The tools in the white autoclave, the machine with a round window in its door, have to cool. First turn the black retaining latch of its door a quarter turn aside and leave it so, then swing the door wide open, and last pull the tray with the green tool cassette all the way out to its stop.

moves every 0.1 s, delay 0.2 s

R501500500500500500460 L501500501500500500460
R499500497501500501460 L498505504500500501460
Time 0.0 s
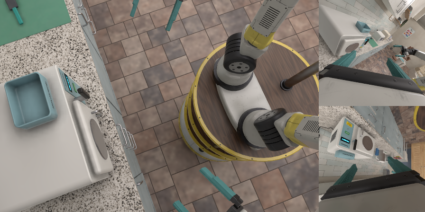C578 R486685359465546418592532478110e582632368 L514672236436536568553457573110e607633261

R496502493504501501460 L493513509499499502460
R492504489507501502500 L487523514498498502500
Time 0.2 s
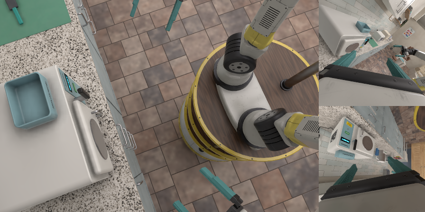C578 R486686358465546418592532478110e582632368 L513672237435536568553457573110e607633261

R488505485509501503500 L482531518498497503460
R484507482511502503460 L479536521498497504460
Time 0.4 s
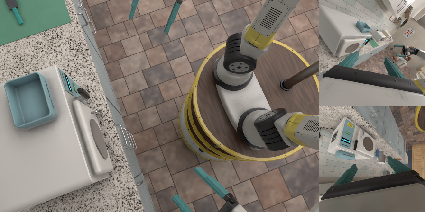C578 R484687355464550421592535480087e583632367 L510678240434535566553459574071e608632262

R481508481512502502460 L478538523498496504469
R479509481512501502460 L477539524497496504500
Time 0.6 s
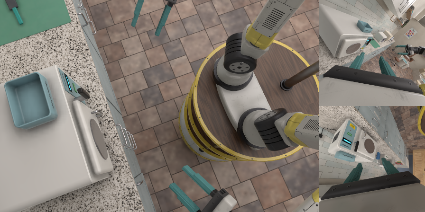C578 R481688352462554424591537481060e584632367 L506684243432534565553461576043e607632262

R477509482512501502470 L476540524497496504500
R475509483513501502500 L476540524497496504500
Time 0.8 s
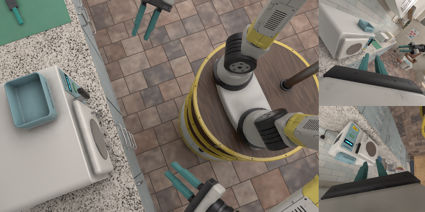C578 R477690348461560430590540484020e585632366 L501692249429533563552464578022e606632262

R474509483513501502500 L477539524497497505500
R473510483512500502500 L477539525498497505500
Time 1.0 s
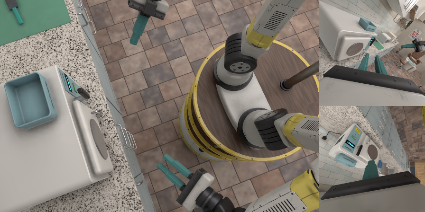C578 R471692344460566436590543487000e583632366 L495701254427532560551467580022e603632261

R472510485511500501500 L476539525498496504500
R471511486511500500500 L475539524497496504500
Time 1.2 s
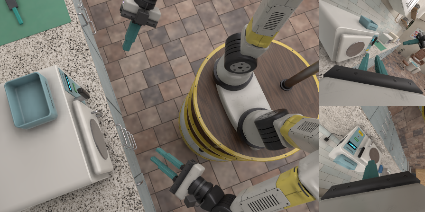C578 R463695339459572445589545493000e578632366 L488713261424529558550471581022e594633258

R471511487511499501500 L475538524497496505500
R471511487511498501500 L475537525498496505500
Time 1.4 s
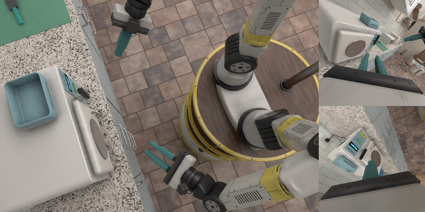C578 R458697336459576449589546496000e575631366 L484719265422529555549474583022e590634256

R471511488511498500500 L474537525498496505500
R471512489511498500500 L473537525497496506500
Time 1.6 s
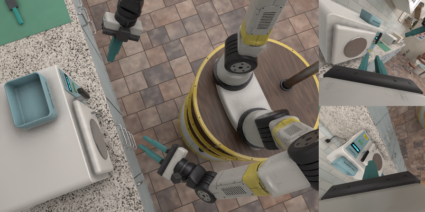C578 R450700332459581457589546502000e565632366 L476730271419526552547478585022e575637253

R471513489511497499500 L473536525497496506500
R472515490511496499500 L473535525498496506500
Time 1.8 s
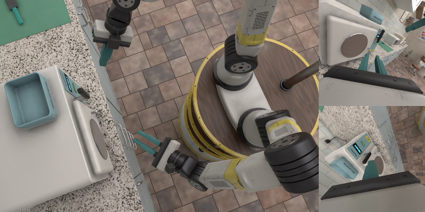C578 R443703330460584463589545508000e557633366 L470738277416524549546481587022e563642252

R472516490510496499500 L471534525498495507500
R474516491510495499500 L470532525497495508500
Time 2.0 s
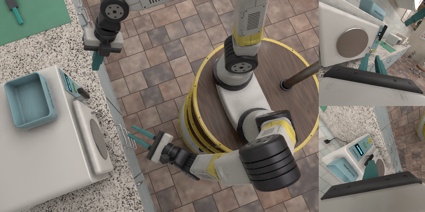C578 R436707327463588469589543515000e548634365 L464747283414521547544485588022e550649253

R476517492510494498500 L469531524497495508500e447540520
R480518493509493498500 L468526522497495508500
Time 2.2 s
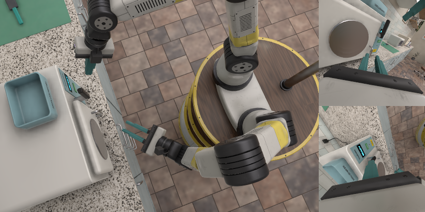C578 R431709326464589473589541519000e543636365 L459752287412518544542488590022e543653254

R485517495507493498500 L469520520497495509500
R491513496505494499500 L474512515498495508500
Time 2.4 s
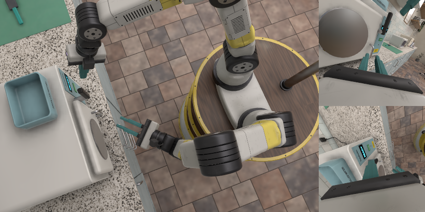C578 R426714324467592478589538527000e535638363 L451759292410514541540493591022e532661258

R496510497503495499500 L480505510499496506500
R499506498 L488500505499498504500
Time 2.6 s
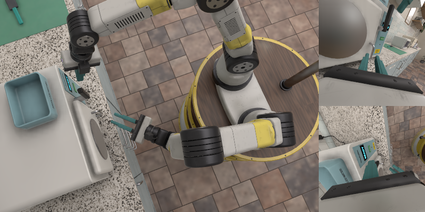C578 R422718323470594482587535535000e527642360 L443764297407508536536498593022e521672264

L496499502
hold
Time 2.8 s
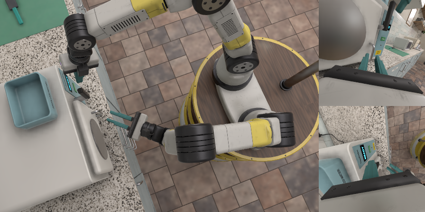C578 R422719322471594482587534537000e526642360 L440765298406506535535499594022e520674265

hold
hold
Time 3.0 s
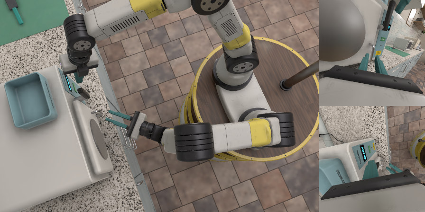C578 R422720322471594482587534537000e525643360 L440764298406506535535500594022e519675265

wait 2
R502498499 L502499499
R503498499
hold
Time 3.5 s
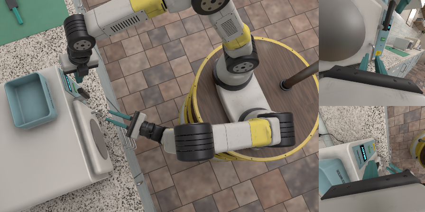C578 R422720322471594482587534537000e526643360 L440764298406506535535500594022e519675265

hold
R501499500 L499499500
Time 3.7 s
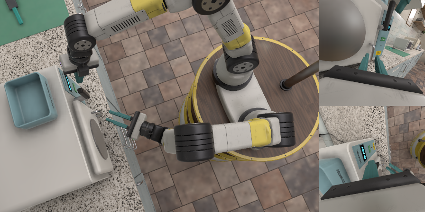C578 R422719322471594482587534537000e526642360 L440764298406506534535500594022e519674265

L490500504
L481501509500499501500
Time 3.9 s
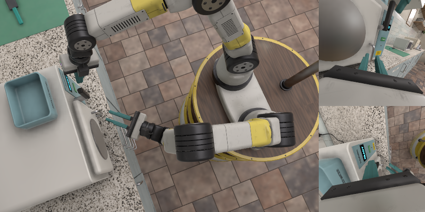C578 R422719322471594482587534537000e526642360 L440764298406506534535500594022e519674265

L478501509
L482500508500499500478
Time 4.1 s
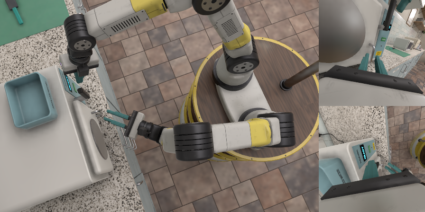C578 R422719322471594482587534537000e526642360 L437765299406505534534500594022e519675266

L490499505
L497499502
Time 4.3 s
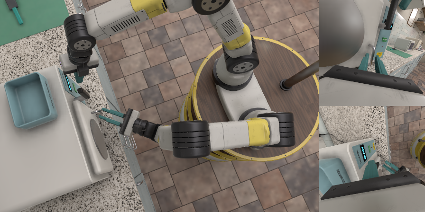C578 R422720322471594482587534537000e526642360 L431765301406505534534500594022e517677267

hold
hold
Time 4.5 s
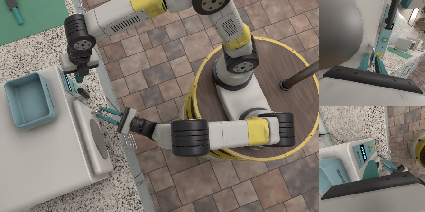C578 R422719322471594482587534537000e526642360 L430765302406505533533500594022e517677268

hold
hold
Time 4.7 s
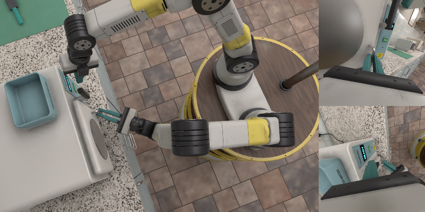C578 R422719322471594482587534537000e526642360 L429765302406505533533499594010e517677269

hold
L509499501499502500500
L519499502499504500500
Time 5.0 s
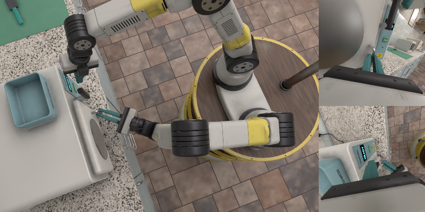C578 R422719322471594482587534537000e526642360 L429765302406505533533499594010e517677268

L532499502499506501500
L541499502499507501500
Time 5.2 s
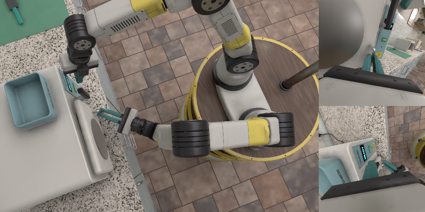C578 R422720322471594482587534537000e526642360 L432765303407506535535499594010e517677268

L542499499499507501500e503497493
R502500498 L539499497499507501500e502498492
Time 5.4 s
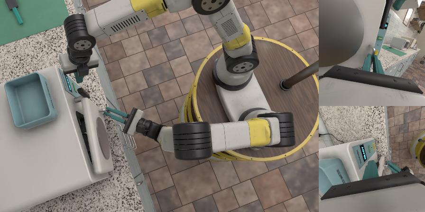C578 R422719322471594482587534537000e526642360 L442765304409506541542499591010e519675265

R504505488 L531499496499505501500e501500492
R506508477 L522499496499504501500e500502494
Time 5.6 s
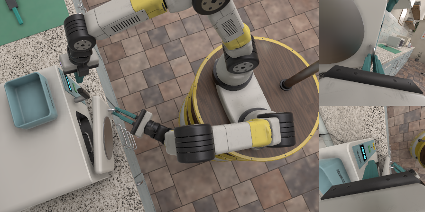C578 R422719322471594482587534537000e526642360 L449765303411506546546499589010e519674264

R508505475 L512499497
R509500476
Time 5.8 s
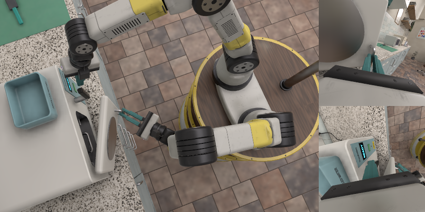C578 R423721319471594482587534537000e526642359 L455765302413506549549499587010e520674262

R511502474
R511506472
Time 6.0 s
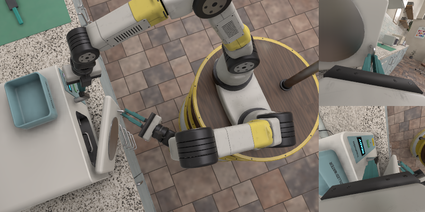C578 R425722312471594482587534537000e526642357 L457765302414506550550499587010e521673262

R511512474 L501499500
R509517478
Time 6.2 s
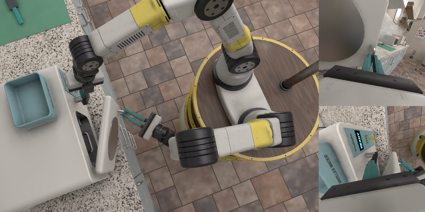C578 R427724306471594482587534537000e526642355 L457765302414506550550499587010e521674262

R508519484
R506519489
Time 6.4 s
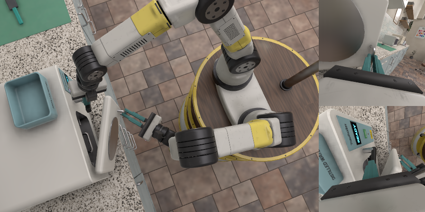C578 R429726302471594482587534537000e526642354 L456765302414506550550499587010e521674262

R504516494
R502512496
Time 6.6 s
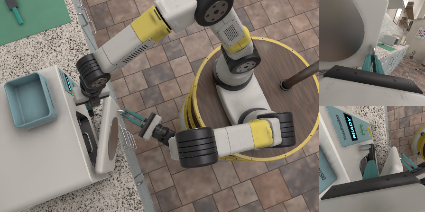C578 R430732299471594482587534537000e525643352 L456765302413506550550499587010e521674262

hold
R501502499
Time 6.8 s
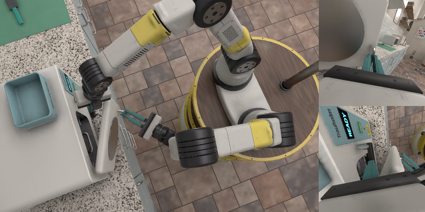C578 R430734298471594482587534537000e524643351 L456765302413506550550499587010e521674262

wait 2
R507500506499499500500 L509499498500502501500
R512501513498498501500 L519499495500503501500
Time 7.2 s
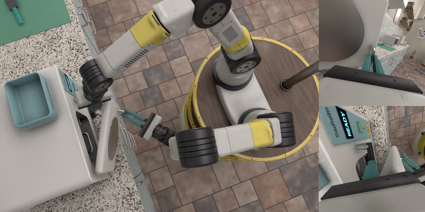C578 R430735298471594482587534537000e524643351 L457765302413506550550499587010e521674262

R515504518496498504500 L529499490500505501500
R515507515493496507500 L535499486500506501500
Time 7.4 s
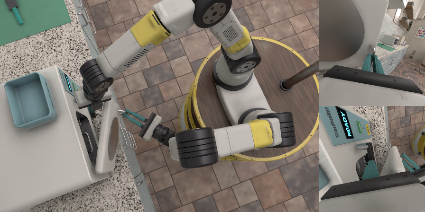C578 R431735298471594482586534537000e525643352 L458765302414506551551499586010e521674261

R512514507491494510500 L539499480499507501500
R508519499489493511500 L541499476500508501500
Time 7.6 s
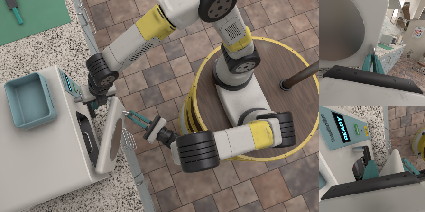C578 R435736303467592477584539538000e531640358 L466765299417506556556499583010e522674256

R504521494489493512500 L541499471500509501500e508504474
R501521491489493512530 L538499467500508501500e509503474
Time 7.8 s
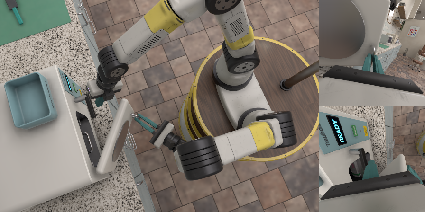C578 R437740304462587468578549538000e533639362 L475765295421506561561499579010e524674250

R499521488489493512500 L535499464500508501500e511503472
R497519487489493512500 L531499462500508501500e512503473
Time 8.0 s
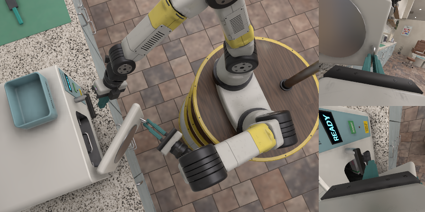C578 R437745302456580459571559538000e530641367 L484765288426505567567500574010e526675244

R497516486488493512500 L527499459500508500500e514503472
R497514485487493512500 L524499457500507500500e521502466
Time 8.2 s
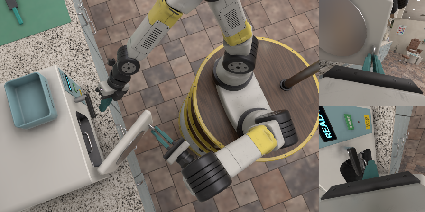C578 R437749300453574453566566537000e527644372 L490765282429505571571500571010e527675241

R496512485487493513500 L520499454500507500500e521503468
R496510485488493513500 L517499454500507500500e520505471
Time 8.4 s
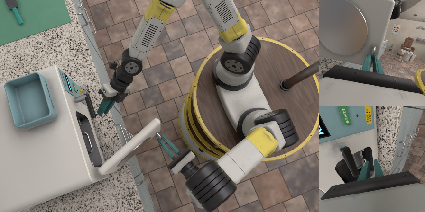C578 R436753297449566444558574534027e519653385 L496765273435505576576500565010e531676235

R497509487488493512500 L511499457500506500500e520505473
R497507487488492512500 L507499462500505500500e519506475
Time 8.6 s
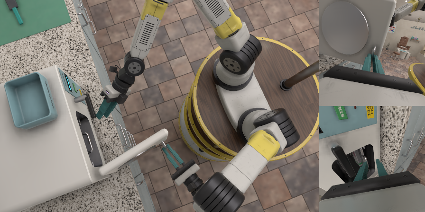C578 R435756293446552434546584529030e508673402 L502765261442505581581500558010e538677224

R497505489488493513500 L504499469500504500500e516506480
R498503490488493512500 L502499476500503500500e510506486
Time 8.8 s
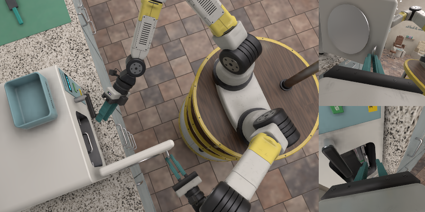C578 R434758291445544429540588525030e505681406 L504765254445505583583500555010e540677221

R499501492489494511500 L501499483500502500500e507504491
R499500495490495510500 L500499489e506503493
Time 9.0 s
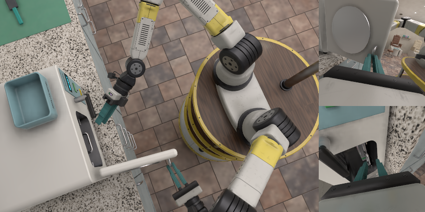C578 R433759288446533423530594519030e502698414 L505765247449505586586500551010e544679217

R501499496493496507500 L500499494e504501496
R501499498495497505500 L500499498
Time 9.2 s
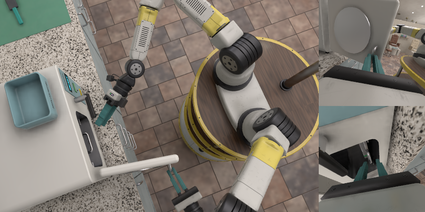C578 R433760287447522418521597512030e501715419 L505765243451505587587500549010e545680214

R501499499
hold
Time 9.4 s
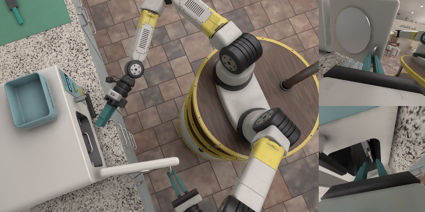C578 R433760286449514415515599507030e502727421 L505765241451505587587500549010e546680213

hold
hold
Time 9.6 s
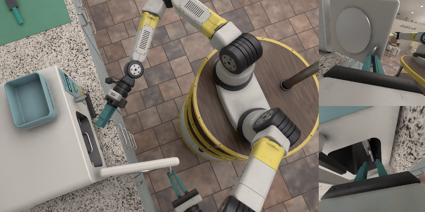C578 R433760285450511414513599505030e503733422 L505765241451505587587500549010e546680213

R501499500
R498500495 L500499500500500500516
R493501486
R488502479
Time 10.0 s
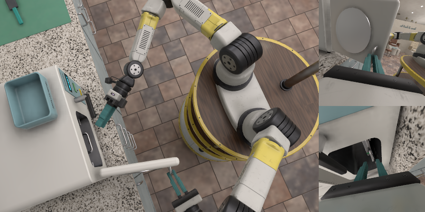C578 R433760285450511414513599505030e502733421 L505765241451505587587500549010e546680213

R486502474
R486502474 L503499498
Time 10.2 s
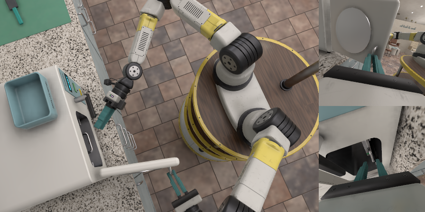C578 R431760282450511414513599505030e500733419 L505765241451505587587500549011e546680213

R488502477 L506499493e507501494
R491502483 L510499483e516502486
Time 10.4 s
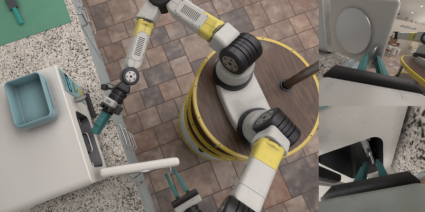C578 R427761275450511414513599505030e493734411 L505765241451505587587500549026e547680213

R494501488 L516498472e520504482
R496500492500500500470 L520497466500500500534e525506479
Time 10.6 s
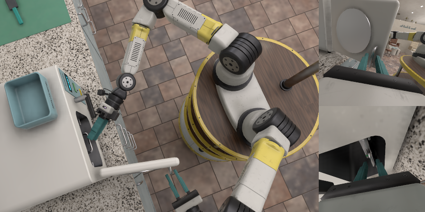C578 R424761271450511414513599505030e492734409 L506765240451505587587500549026e548680212

R498500496 L521497465e528507479
R500499499 L516498473e519506485
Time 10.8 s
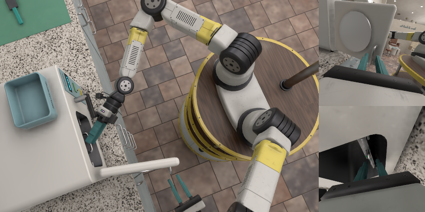C578 R423762268450511414513599505030e490734406 L509765234451505587587500549026e553681208

L507499489
L501499499
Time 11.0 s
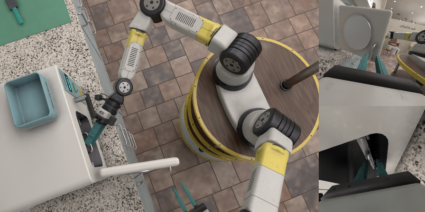C578 R422762267450511414513599505030e489734405 L515764224451505587587500549026e561682202

hold
hold
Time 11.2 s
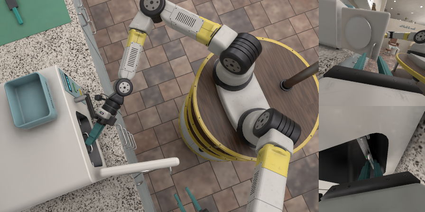C578 R422762267450511414513599505010e489734405 L515764223451505587587500549060e561683202

hold
hold
L501500501
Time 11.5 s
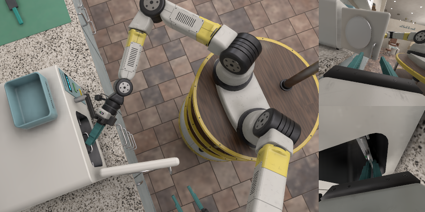C578 R422762267450511414513599505010e489734405 L515764223451505587587500549060e561683202

hold
R500499501 L501500502
R500498502
hold
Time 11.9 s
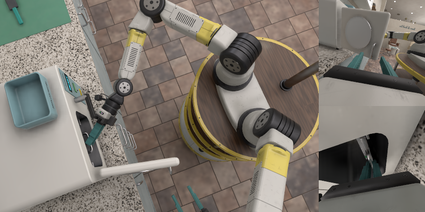C578 R422762267450511414513599505010e489734405 L515764223451505587587500549060e561683202

hold
R506498504
R513498506
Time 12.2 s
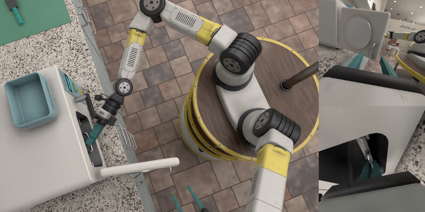C578 R422762267450511414513599505010e489734405 L515764223451505587587500549060e561683202

R521498510
R528498512499499500500
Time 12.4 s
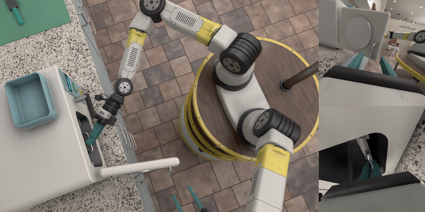C578 R423762267450511414513599505010e489734406 L515764223451505587587500549060e561683202

R534498514
R539498516
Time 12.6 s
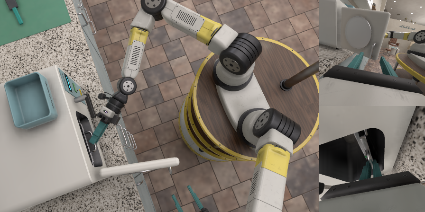C578 R427762269450511414513599505010e491733408 L515764223451505587587500549060e561683202

R541498517500498500500
R541498517
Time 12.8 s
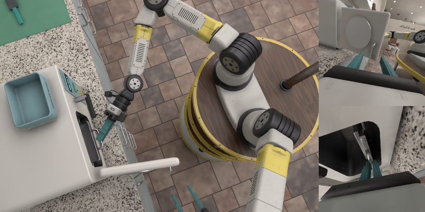C578 R437762273450511414513599505010e495731414 L515764223451505587587500549060e561683202

R540498516499498500500
R538498515
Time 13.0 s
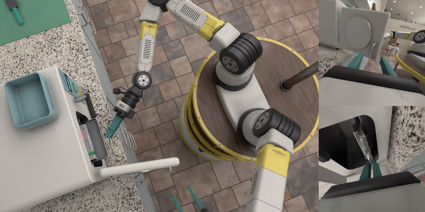C578 R444762275450511414513599505010e497730416 L515764223451505587587500549060e561683202

R533498514499498500500
R527498511
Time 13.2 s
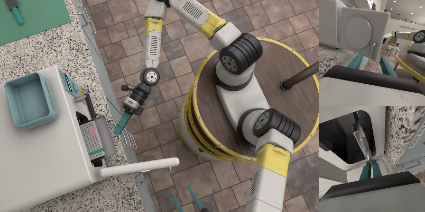C578 R454762279451511414513599505010e503729422 L515764223451505587587500549060e561683202

R521498509499498500500
R517498507
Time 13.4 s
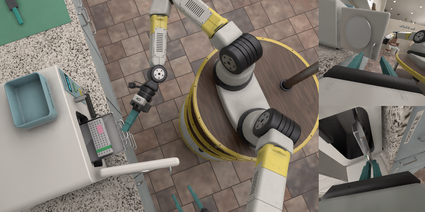C578 R460762281451511413513599505010e505729424 L515764223451505587587500549060e561683202

R512498506
R509498504
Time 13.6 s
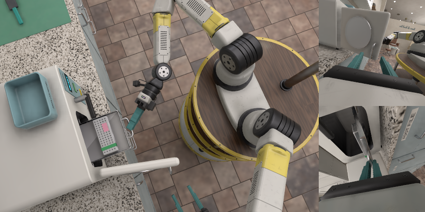C578 R465762283452511413513599505010e508729427 L515764223451505587587500549060e561683202

R505498503
hold
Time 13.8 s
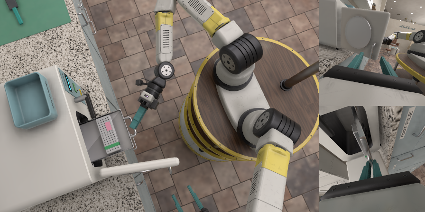C578 R467762284452511413513599505010e508729427 L515764223451505587587500549060e561683202

hold
R504498503500499500540
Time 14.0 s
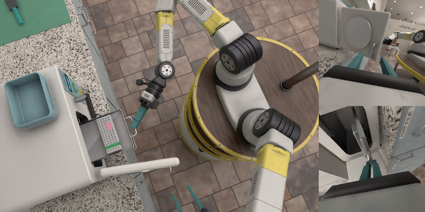C578 R467762284452511413513599505010e508729428 L515764223451505587587500549060e561683202

R503498502500499500540
R503498502499499500540
R502498502499499500540
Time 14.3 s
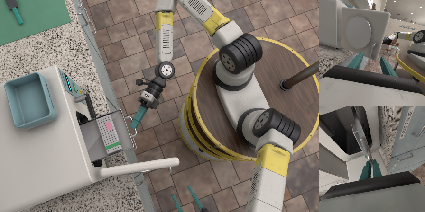C578 R467762284452511413513599505010e508729427 L515764223451505587587500549060e561683202

R503498504499499500540
R504499506500499500534
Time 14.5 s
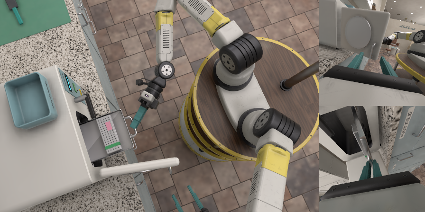C578 R467762284453511413513599505015e509729428 L515764223451505587587500549060e561683202

R506498510
R509495517500498500500
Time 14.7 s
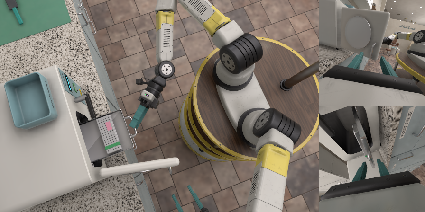C578 R467762285453511412513599505050e510730429 L515764223451505587587500549060e561683202

R511490527500495500500
R510486536500494501500
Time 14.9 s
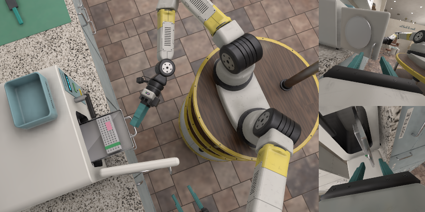C578 R469761288454511412513599505059e515729433 L515764223451505587587500549060e561683202

R508482540499493500500
R506479540499493500500
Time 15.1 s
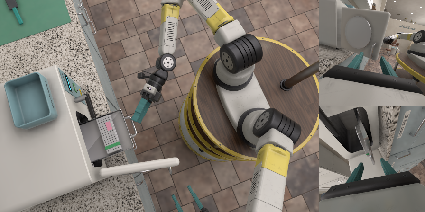C578 R470759293456511411513599506060e520729436 L515764223451505587587500549060e561683202

R505482534500494500500
R504487524500496500500
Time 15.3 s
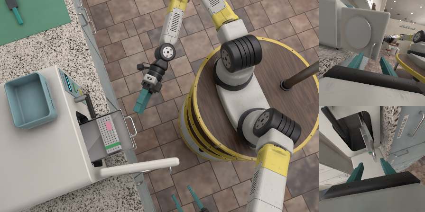C578 R472756301461511409513599506060e534733443 L515764223451505587587500549060e561683202

R502493512
hold
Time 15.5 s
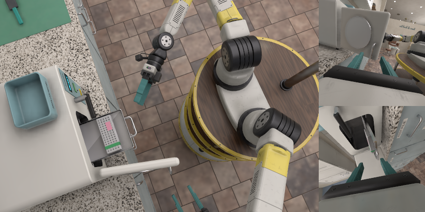C578 R473751311465511407513599507060e547738447 L515764223451505587587500549060e561683202

R501499500
hold
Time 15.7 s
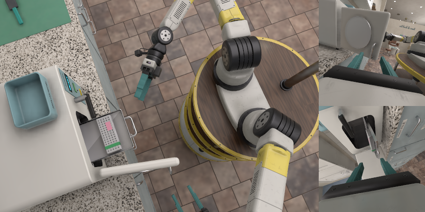C578 R473750312466511407512599507060e548738447 L515764223451505587587500549060e561683202

hold
hold
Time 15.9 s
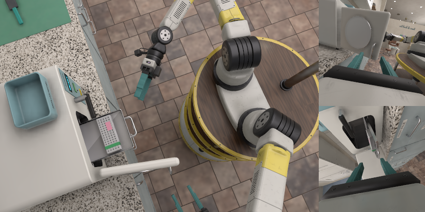C578 R473750312466511407512599507060e548739447 L515764223451505587587500549060e561683202

hold
R501500499
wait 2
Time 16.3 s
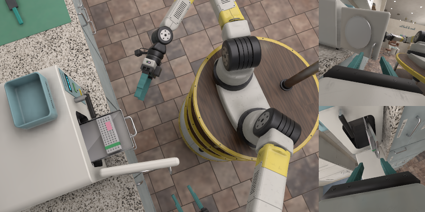C578 R473750312466511407512599507060e548739447 L515764223451505587587500549060e561683202

hold
hold
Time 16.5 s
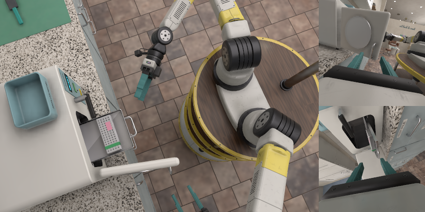C578 R473750312466511406512599507060e548739447 L515764223451505587587500549060e561683202

hold
hold
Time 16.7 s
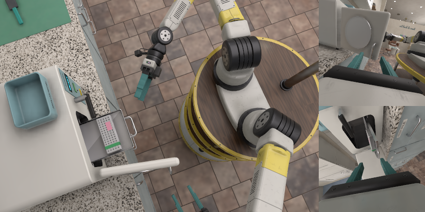C578 R473750312466511406512599507060e548739447 L515764223451505587587500549060e561683202

hold
hold
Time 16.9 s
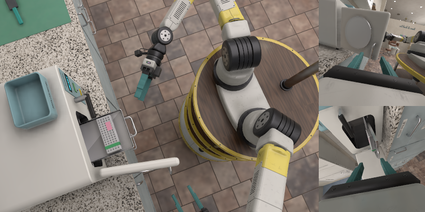C578 R473750312466511406512599507060e548739447 L515764223451505587587500549060e561683202

hold
hold
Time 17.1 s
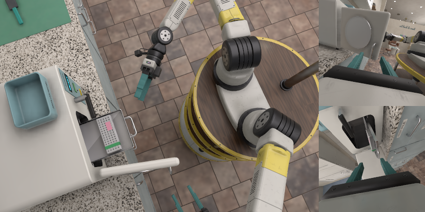C578 R473750312466511406512599507060e548739447 L515764223451505587587500549060e561683202

done
